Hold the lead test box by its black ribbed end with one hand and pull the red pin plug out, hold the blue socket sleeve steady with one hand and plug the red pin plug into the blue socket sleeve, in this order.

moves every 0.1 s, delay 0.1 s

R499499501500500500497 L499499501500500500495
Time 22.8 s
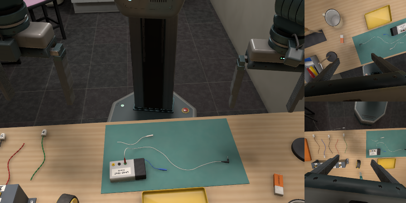C544 R438603356500600500599500488128e389547425 L567619365500600500401500512128e628562423

R504501501500502500500 L493499504499500500500
R511505501499504500493 L484499508497500500488
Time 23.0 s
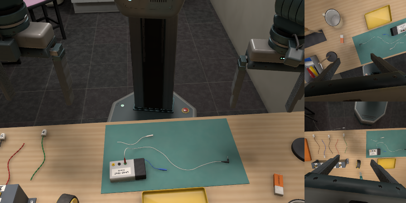C544 R438603356500600500599500488125e389547425 L566619365500600500401500512123e628562422

R523510500499508501500 L470499514495499500500
R533515499498512502493 L456500520492499500488
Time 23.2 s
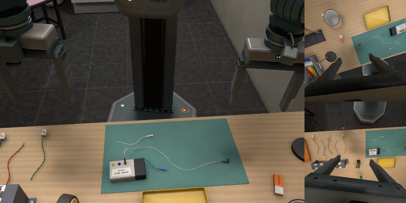C544 R440604356500600500599500486118e390547425 L564619366500600499401500512111e628562422

R540519498498516502500 L445501524490499501500
R544523498497518502493 L441502526489499501487e479495484
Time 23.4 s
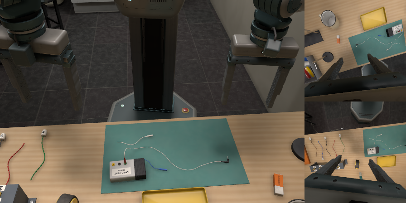C544 R446606355498600499598501478111e392548423 L556619369500600494401501511099e627562421

R544525498497519502500 L439502526489499501500e474493481
R543525498497519502492 L438503524489499501485
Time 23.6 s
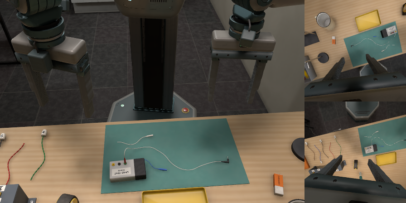C544 R453610355497600498595502468104e397549421 L547620373500599487401501510086e624561419

R542526498497520502500 L437504523488499501500
R541527498497521503491 L437505521487499501483
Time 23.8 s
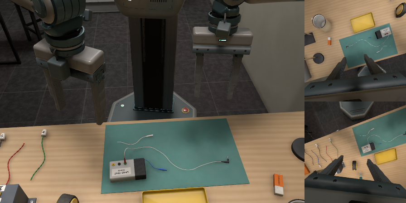C544 R460615354495600497591503458096e402550418 L537620377500598481400502509071e619560416

R541529499497522503500 L437507520486498502500
R539530499496523503491 L437508518485498502479e445497472
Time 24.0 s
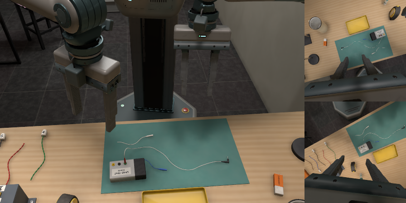C544 R467619354493600496585504447087e408551416 L527621380500596473400502508054e612559411

R538532498496523503500 L437511515484498502500
R536534499496524503489 L437513512482498501483
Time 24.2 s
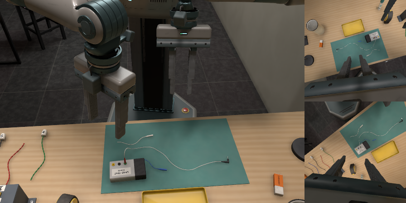C544 R474624353490599495577504436078e415553414 L516623382500594465400502507033e604558407

R534537499496525503500 L437517507481498501500
R531538499495527503500 L439520502479498501500
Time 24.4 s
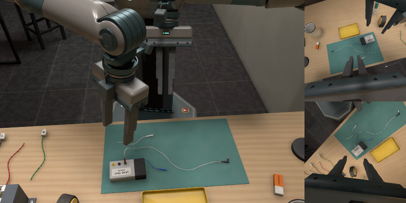C544 R481632353487599495564505424067e425557411 L504626384500588453400503505016e586559400

R528541500495528503500 L442525493477498502500e422522483
R525542500495529503500 L448529485474498502500e428528487
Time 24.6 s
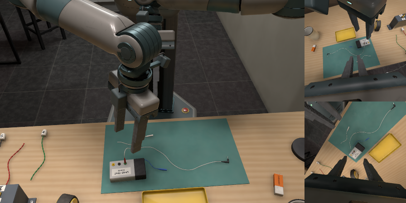C544 R485637352485599495555504416067e428559410 L496629384500584446400503503016e579560398

R520545501495530504500 L457534474473498502500e437533492
R516546500495531504497 L467537465473497502500e450538495
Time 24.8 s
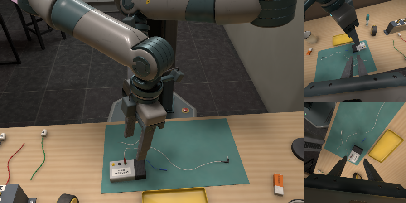C544 R489644352482598495540503408067e434563409 L488634381500575434400502502016e567564396

R510543501496526503500 L479535464477498502500e465536498
R506534501497517502500 L490528468482498501500
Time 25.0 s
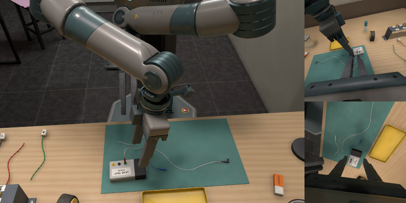C544 R491652352479598497523501403064e440568409 L482640375501565424400501500016e557570395

R502522501 L497518478488499500500
R501513502499503500500 L500510487493500500500
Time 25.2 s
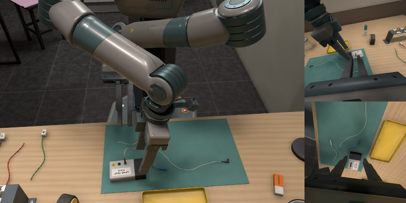C544 R492658352478597497513500401064e444572409 L480645370501557418400500499016e552575395

L500504494
hold
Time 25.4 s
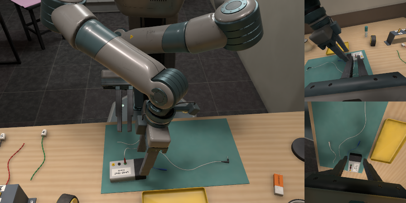C544 R493660352478597497512500401064e445574409 L480647368501554416400500499016e551578395

L500500499
hold
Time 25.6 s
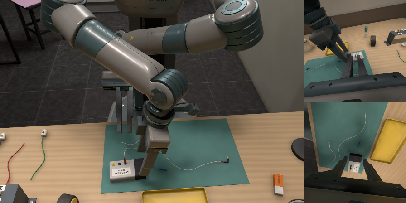C544 R493660352478597497512500401064e445574409 L480647368501553415400500499016e551578395

hold
hold
hold
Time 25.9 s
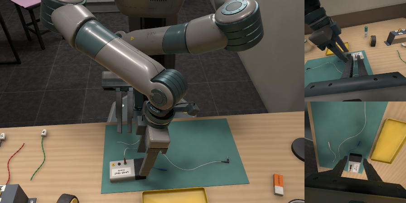C544 R493660352478597497512500401064e445574409 L480647367501553415400500499016e551578395

hold
L500498502
R499498502
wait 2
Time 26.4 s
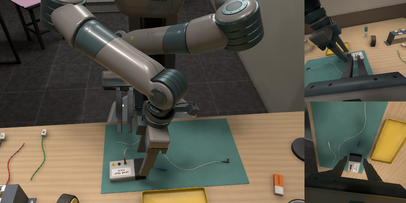C544 R492660352478597497512500401064e445574409 L480647368501553415400500499016e551578395

R500499502
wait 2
R501503501 L500502497
R501508501 L500505492
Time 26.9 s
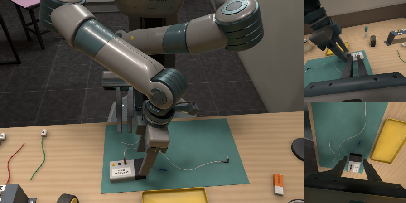C544 R492660352478597497512500401064e445574409 L480647368501553415400500499016e551578395

R501516500 L501509485
R501521500 L501513480499500500500e503505500
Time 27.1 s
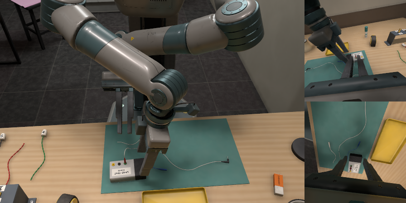C544 R493661352478597497512500401064e445575409 L480648367501553415400500499016e552578395

R500521501 L501516478
R500517501 L500518478
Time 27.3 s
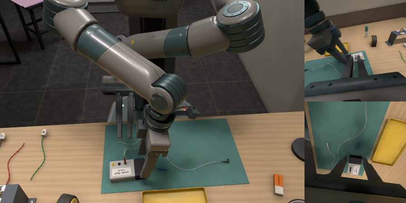C544 R493664352478597497512500401064e446577409 L481650363501553415400500499016e552579395

R500510502 L500516482
L500513487
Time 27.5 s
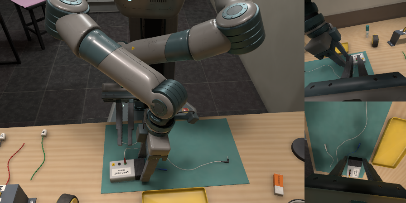C544 R493668352478597497512500401064e446580409 L481653359501553415400500499016e553581395

L500508493
hold
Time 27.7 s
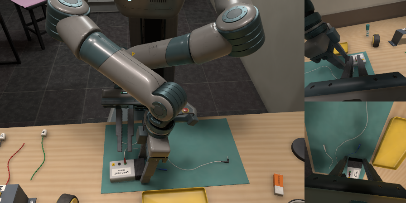C544 R493669352478597497512500401064e447580409 L481655357501553415400500499016e553582395

hold
R499499501500501500460
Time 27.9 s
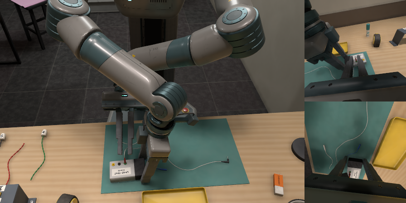C544 R493669352478597497512500401064e447580409 L481656356501553415400500499016e553583395

R499499501500501500460
R500499501500500500460
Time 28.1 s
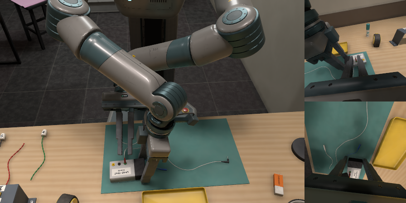C544 R493669352478597497512500401059e447580409 L481656356501553415400500499016e553583395

R500499501500500500490
R500499501500500500490
R500499501500500500490
hold
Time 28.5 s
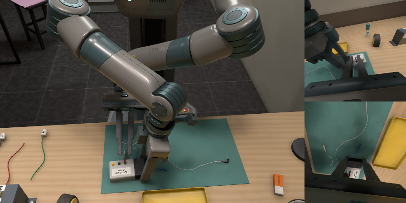C544 R493669352478597497511500401055e447581409 L481656356501553415400500499016e553583395

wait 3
L499501500
L499503498
L499507496
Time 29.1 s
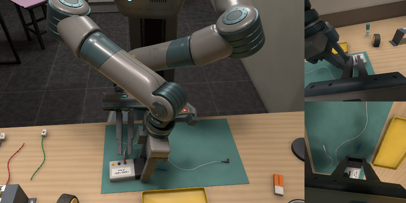C544 R493669352478597497511500401055e447581409 L481657356501553415400500499016e553583395

L499509494
L499509495
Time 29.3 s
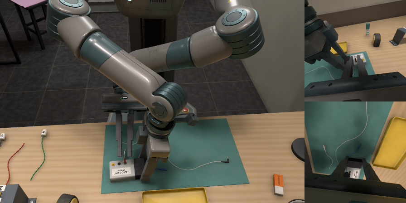C544 R493669352478597497511500401055e447581409 L480658355501553415400500499016e553584395

L499507496
hold
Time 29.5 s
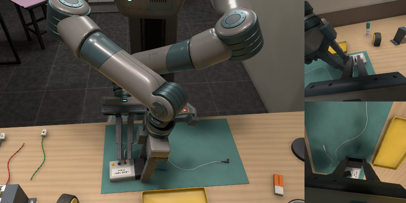C544 R493669352478597497511500401055e447581409 L480660354501553415400500499016e553585395

hold
hold
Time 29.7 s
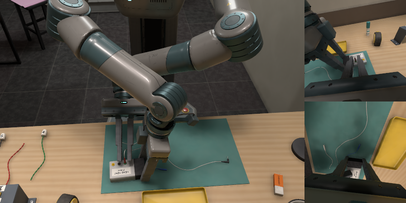C544 R493669352478597497511500401055e447581409 L480661353501553415400500499016e553586395

L500499501500500500484
hold
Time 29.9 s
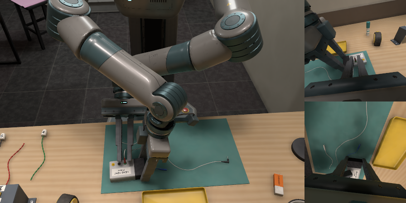C544 R493669352478597497511500401055e447581409 L480661353501553415400500499016e553586395

hold
hold
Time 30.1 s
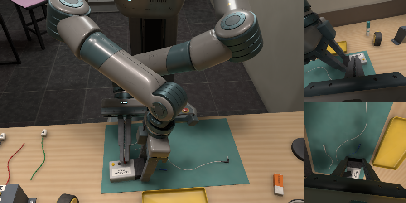C544 R493669352478597497511500401055e447581409 L480661353501553415400500499003e553586395

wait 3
L499497501
L499494501e498496500
L499489501e501491499
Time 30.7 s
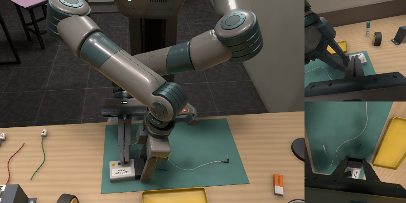C544 R493669352477597497511500401055e447581409 L480661353501553415400500499003e553586395

Re504500500 L499485501e501488499
L499483501
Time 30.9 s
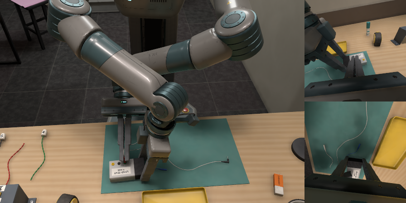C544 R493669352477597498511500401055e447580409 L480659353501553415400500499003e553585395

L499483501
L500489501
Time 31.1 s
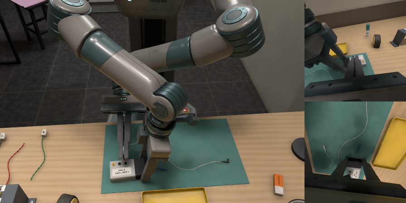C544 R493669352478597497512500401055e447580409 L480656353501553415400500499003e553583395

L500493501
hold
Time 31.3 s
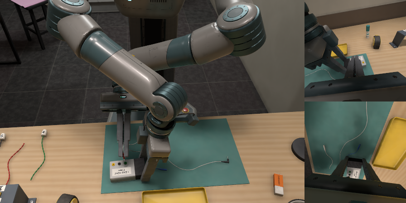C544 R493669352478597497512500401055e447580409 L480655353501553415400500499003e553581395

L500498501
hold
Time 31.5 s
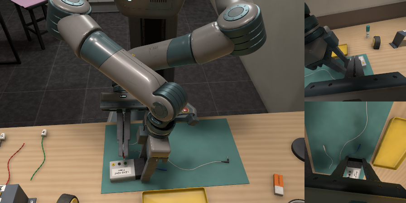C544 R493669352478597497512500401055e447580409 L480654353501553415400500499003e553581395

hold
R499499501500500500510 L500497512502498506500
L502496524505497513500
L509494540509495525500e538513502
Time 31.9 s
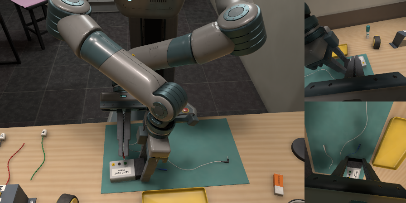C544 R493669352478597497512500401060e447580409 L480654353501553415400499498003e554581395

R500498502 L518493548512493534500e560519505
R500494502 L532493544515491542500e586525513
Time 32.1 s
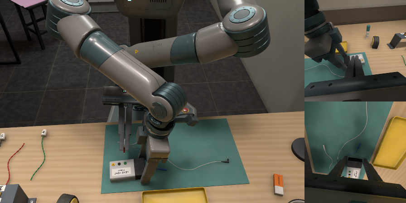C544 R493669352478597497512500401065e447580409 L481653359497557418401488496003e559583395

R501489502 L544494533516491545500e609529525
R501481501 L554496515516491545500e623527539
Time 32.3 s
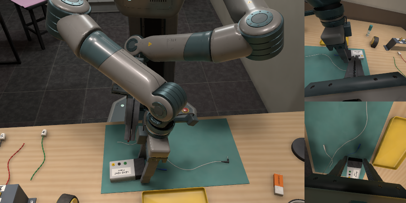C544 R493669352478597497512500401065e447579409 L485652367488561422406467489003e570586396

R502475501500501499500 L558497501515492543500e624520552
R506473502500505496500 L559498489514492539500e616515561
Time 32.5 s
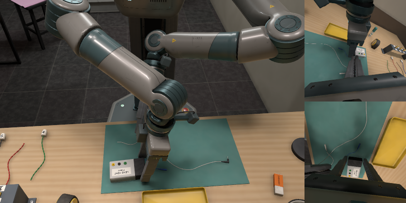C544 R493667352478597497512500401065e447578409 L493652371476564427418446480003e590591401

R511474502500509492500 L558498480512493537500e603510567
R517483503500512489500 L556498473512493534500e587512568
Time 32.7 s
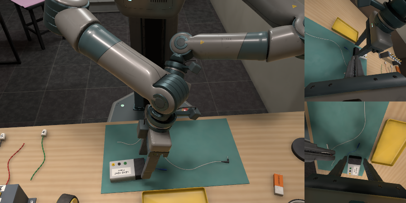C544 R495661352480598498509500400065e445574409 L505652369462562432438428469003e618595415

R523493502500514488460 L555499467511494533500e570515566
R525506502500514488460 L553499462511494532500e554519560
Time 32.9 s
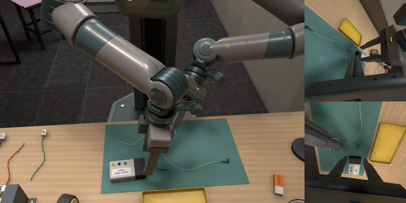C544 R497659352484599499504499400065e445574409 L512652365455560434450422463003e625595420

R524513502500513489465 L550499459510494530500e539517549
R517516502500510491500 L541498463508495525500e524514534
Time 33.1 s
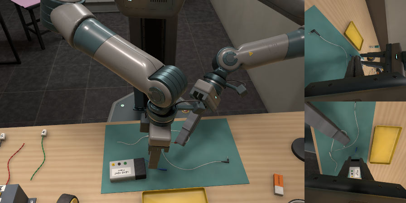C544 R501659353491600500496499400025e445575409 L521652359447556436466417456003e635598431

R510514501500507494500 L530497470505496519500e513509520
R503509501500504496500 L518497481503497512500e506504509
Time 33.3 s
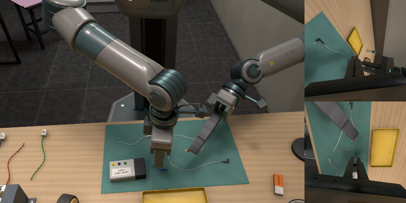C544 R505662353496600500489500401013e445577409 L528652353440550437481415450003e640600437

R501505501 L509498490501498507500e502501503
L504499496
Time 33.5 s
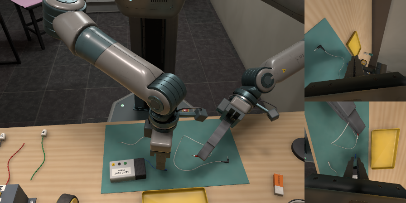C544 R506664353499600501486500401013e444579409 L532652349437546437489415448003e641601440

R500500501499501499500
hold
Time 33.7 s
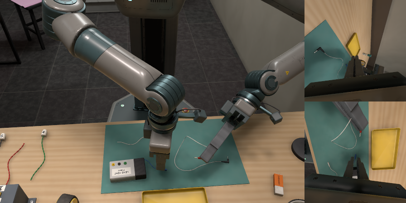C544 R506665353500600501485501401013e444579409 L533652347437545437492415448003e642601440

hold
R499499502500500500500
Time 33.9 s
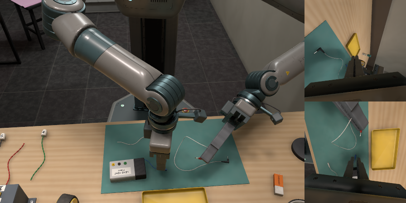C544 R506665353500600500485500401013e444579409 L533652347437545437492415448003e642601440

hold
hold
hold
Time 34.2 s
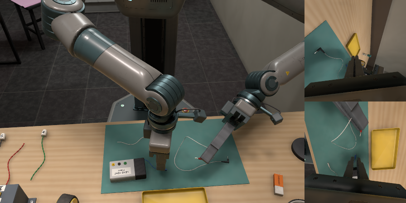C544 R506665353500600500485500401013e444579409 L533652347437545437492415448003e642601440

L498499502
hold
hold
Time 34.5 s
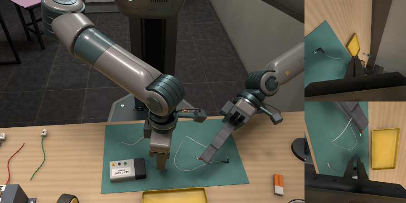C544 R506665353500600500485500401013e444579409 L533652347437545437492415448003e642601440

R499498501 L499498501
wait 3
R498503502
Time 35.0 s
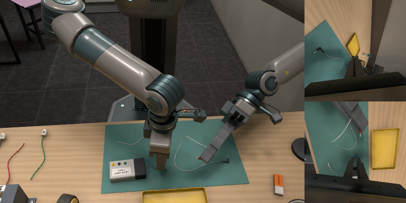C544 R506665353500600500485500401013e444579409 L533652347437545437492415448003e642601440

R497507502
R497512502
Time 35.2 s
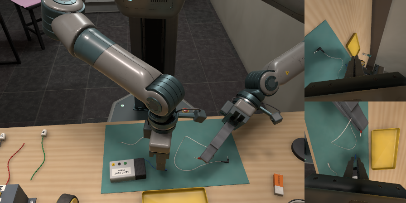C544 R506665353500600500485500401013e444579409 L533652347437545437492415448003e642601440

R498515501
R499513501
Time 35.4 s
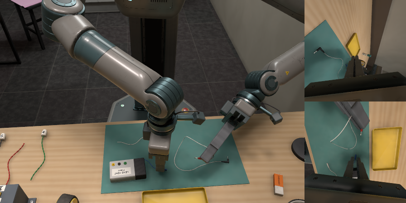C544 R505667353500600500485500401013e443581409 L533652347437545437492415448003e642601440

R499510502
hold
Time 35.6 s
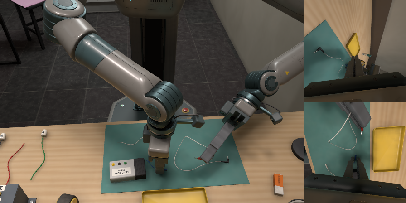C544 R505670353500600500485500401013e444582409 L533652347437545437492415448003e642601440

R499501501499500500487 L498500502
L496505502
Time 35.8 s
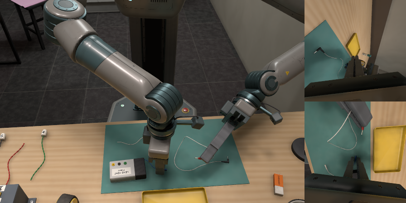C544 R505671353500600500485500401013e444583409 L533652347437545437492415448003e642601440

L492511502
L486519502e489526497
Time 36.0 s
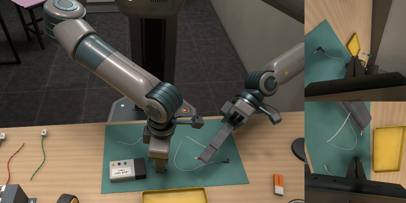C544 R505671353500600500485500401004e444583409 L533653348437545437492415448003e641602440

L480523502e485533496
R499495501 L474523504
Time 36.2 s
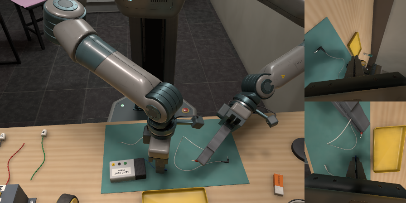C544 R505671353500600500485500401004e444583409 L530656348437545437492415447003e640604440

R499490501 L471518505
R499482501 L472510505e481530495
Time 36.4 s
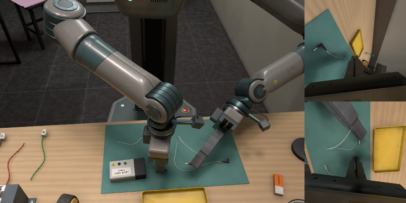C544 R505670353500600500485500401004e443582409 L525661348436545437492415448003e636613439

R499478502 L475505505e484524495
R499478502 L482501504e488516496
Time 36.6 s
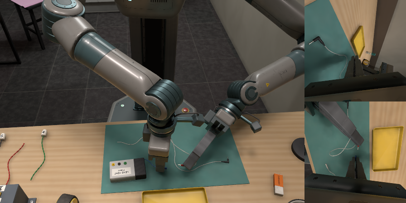C544 R505667353500600499485499401004e443581409 L522662349437545437492415448003e634615438

R499482502 L488499503e492509496
R499488501 L493499502e495504497
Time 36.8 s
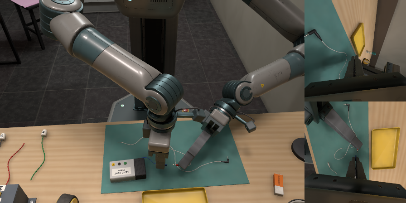C544 R505664353500600499485499401004e443579409 L519662349437545437492415448003e632619438

Le497502498
R499497501
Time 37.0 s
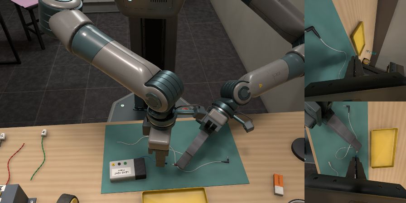C544 R505662353500600500485500401004e442578409 L518662349437545437492415448003e631620437

hold
hold
hold
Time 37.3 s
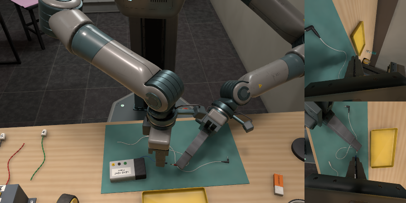C544 R505662353500600500485500401004e442578409 L518662349437545437492415448003e631620437

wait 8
L497498503
L495498503500501500500
L494498504
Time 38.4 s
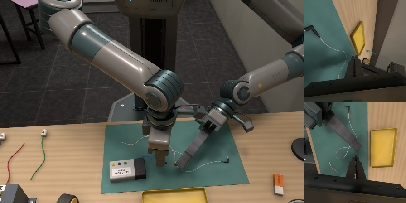C544 R505662353500600500485500401004e442578409 L517662350437545437492415448003e631620437

L494498503
L494499502
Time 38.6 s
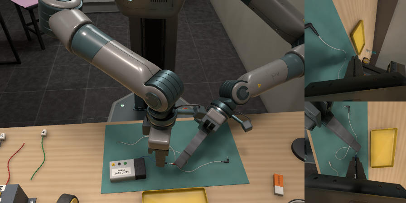C544 R505662353500600500485500401004e442578409 L517662350436545437492415448003e631620437

L495499502
L495499501
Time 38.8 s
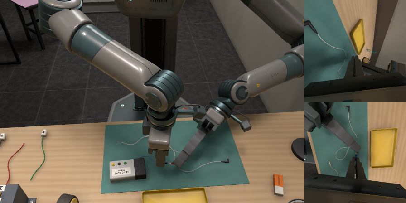C544 R505662353500600500485500401004e442578409 L516662350436545438492415448003e631620437

L496499502
R499499501 L496498502
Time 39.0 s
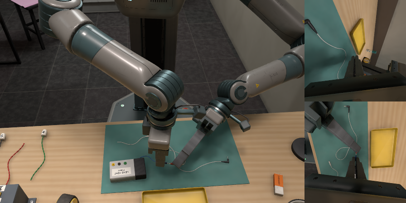C544 R505662353500600500485500401004e442578409 L515662350436545437492415448003e630621437

hold
hold
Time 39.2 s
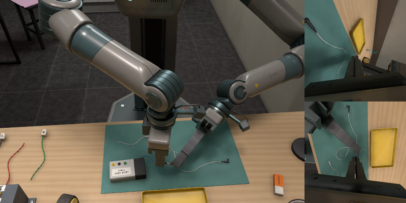C544 R505662353499600500485500401004e442578409 L515662350437545437492415448003e630621436

hold
L496498502500500501500
L493499502
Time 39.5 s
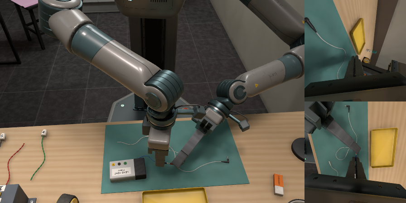C544 R505662353499600500485500401004e442578409 L515662350437545437492415448003e630621436

L491499503500500502500
L490498503
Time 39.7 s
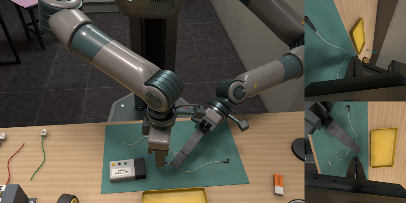C544 R505662353499600500485500401004e442577409 L514662350437545437492415447003e629622436

R501499502500500499500 L490498503
L490498503
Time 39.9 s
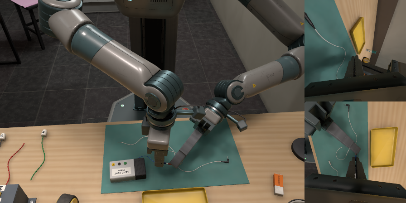C544 R504662353499600500485500401004e442577409 L514662350437545437493415447003e629623437

L490498503
L490498503
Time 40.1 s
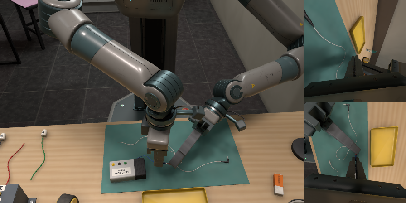C544 R504662353499600500484500401004e442577409 L513662350437545437493415447003e628623436

L491498503
hold
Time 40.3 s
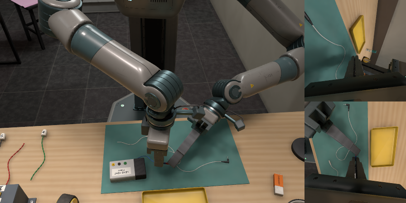C544 R504662353499600500485500401004e442577409 L512662350437545437493415447003e628624436

L497498502
L501498502
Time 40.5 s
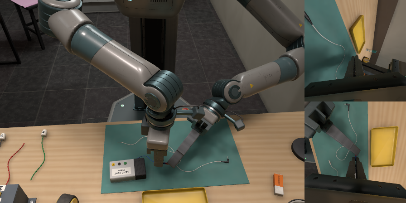C544 R504662353499600500485500401004e442577409 L512662350437545437493415447003e628624436

L504498501500502500500
R502499501 L505498501
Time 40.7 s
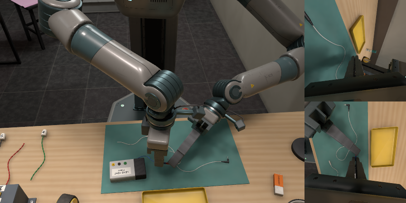C544 R505662353499600500485500401004e442577409 L512662351436544437493415447003e628624436

L504498500500501499500
hold
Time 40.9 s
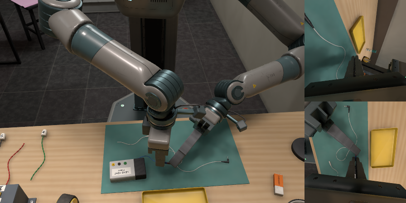C544 R505662353500600500485500401004e442578409 L513662351436545438492415447003e629622436

hold
hold
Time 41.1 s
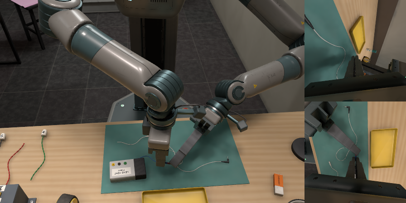C544 R505662353500600500485500401004e442578409 L513662350436545438492415447003e629622436

L500499501500499500514
hold
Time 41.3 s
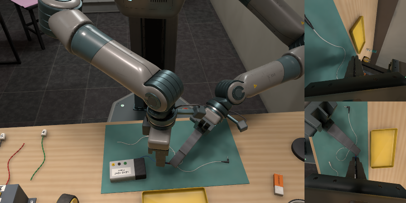C544 R505662353500600500485500401004e442578409 L513662350436545438492415447004e629622436

L499499502
L500499501
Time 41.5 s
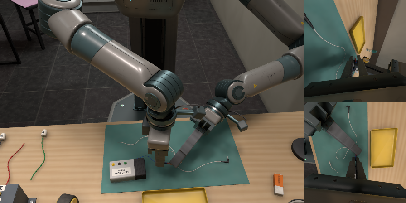C544 R505662353500600500485500401004e442578409 L514662350436545438492415447017e629622436

L507499501
L516498500500500500506
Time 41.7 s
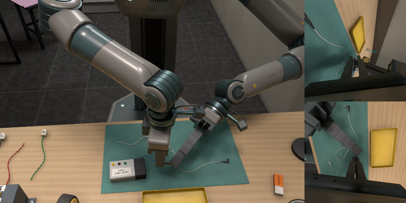C544 R505662353500600500485500401004e442578409 L514662350436545438492415447017e629622436

L529494500
L537489501500500500508e525472512
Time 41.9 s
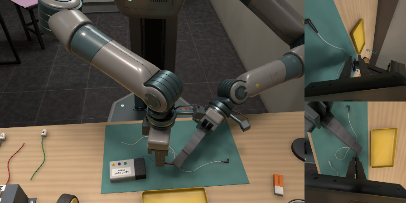C544 R505662353500600500485500401004e442578409 L517662350436545437492415447023e630621437

R499502502 L542483504
R499506502 L541476506499500500506
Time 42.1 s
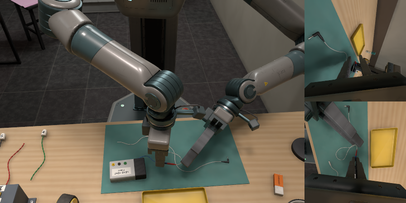C544 R505662353500600500485500401004e442578409 L523660350436545437492415447031e634618439

R499512501 L537471510
R499516501 L532466511500501500503
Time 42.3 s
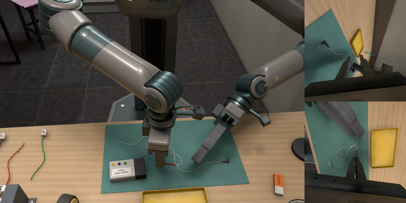C544 R505663353500600500485500401004e442578409 L530656351436545437492415448037e639612442

R499517501 L525469511
R499516501 L517473510
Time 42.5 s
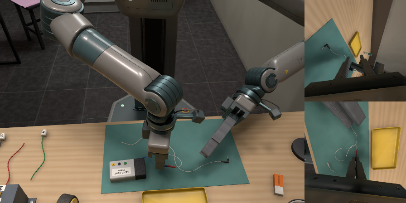C544 R505666353500600500485500401004e443580409 L536651353436545437492415448040e644606446

R499512502 L509483507500500500500
R499508502
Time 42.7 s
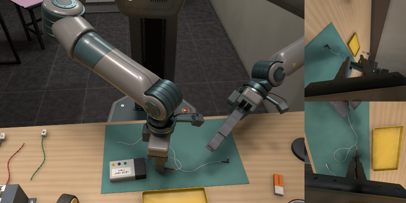C544 R505669353500600500485500401004e443582409 L538647354436545438492415447040e647601448

hold
R499501501500500500510
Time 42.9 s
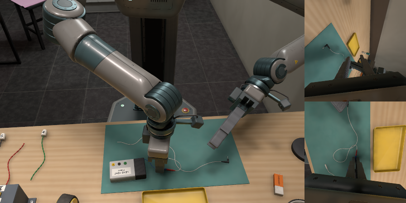C544 R505670353500600500485500401004e443583409 L539646355436545438492415447040e648600449

R500499501500500500508
hold
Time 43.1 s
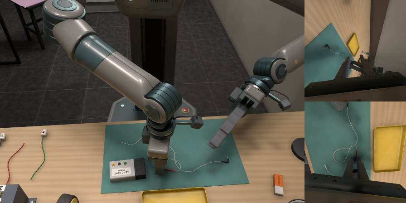C544 R505671353500600500485500401014e443583409 L539646355436545438492415447040e648600449

R500497501
R499494501
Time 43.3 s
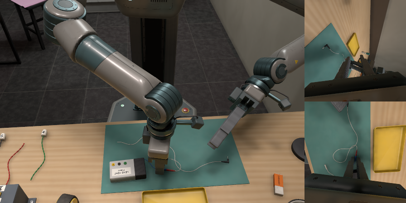C544 R505671353500600500485500401012e444583409 L539646355436545438492415447040e648600449

R499484501
R499472501
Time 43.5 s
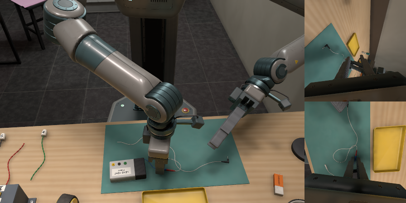C544 R505670353500600500485500401012e444583409 L539646355436545438492415447040e648600449

R499458501
R499448502
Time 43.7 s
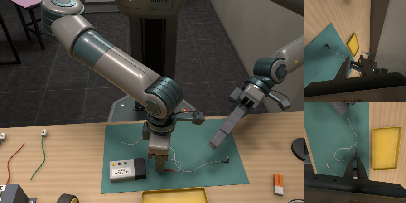C544 R505665353500600500485500401012e443581409 L539646355436545438492415447040e648600449

R499444501
R499446502500500500528
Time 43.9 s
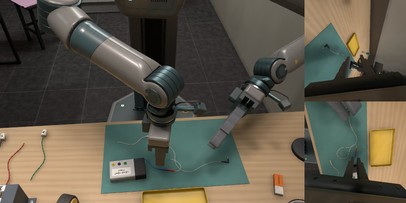C544 R505657353500600500485500401012e442576409 L539646355436545438492415447040e648600449

R499457502
R499468502
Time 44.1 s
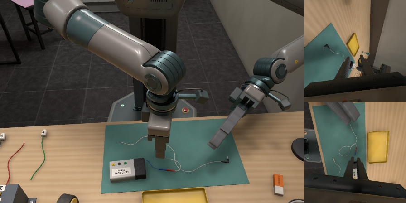C544 R505648353500600500485500401012e441571409 L539646355436545438492415447040e648600449

R499481501
hold
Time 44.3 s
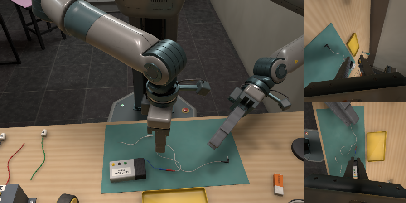C544 R505643353500600500485500401013e441567409 L539646355436545438492415447040e648600449

hold
hold
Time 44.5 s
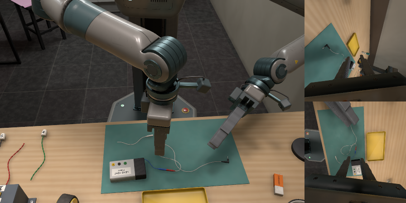C544 R505642353500600500485500401040e441566409 L539646355436545438492415447040e648600449

hold
hold
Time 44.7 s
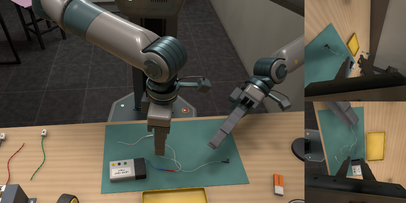C544 R505642353500600500485500401040e441566409 L539646355436545438492415447040e648600449

hold
hold
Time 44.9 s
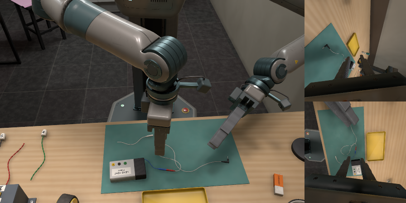C544 R505642353500600500485500401040e441566409 L539646355436545438492415447040e648600449

hold
hold
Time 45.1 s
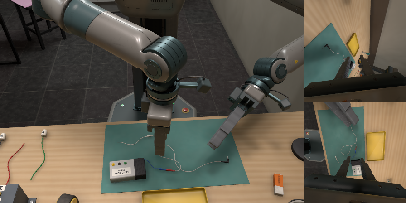C544 R505642353500600500485500401040e441566409 L539646355436545438492415447040e648600449

hold
hold
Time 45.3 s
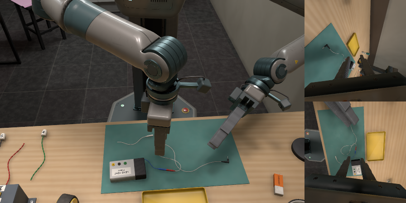C544 R505642353500600500485500401040e441566409 L539646355436545438492415447040e648600449

done
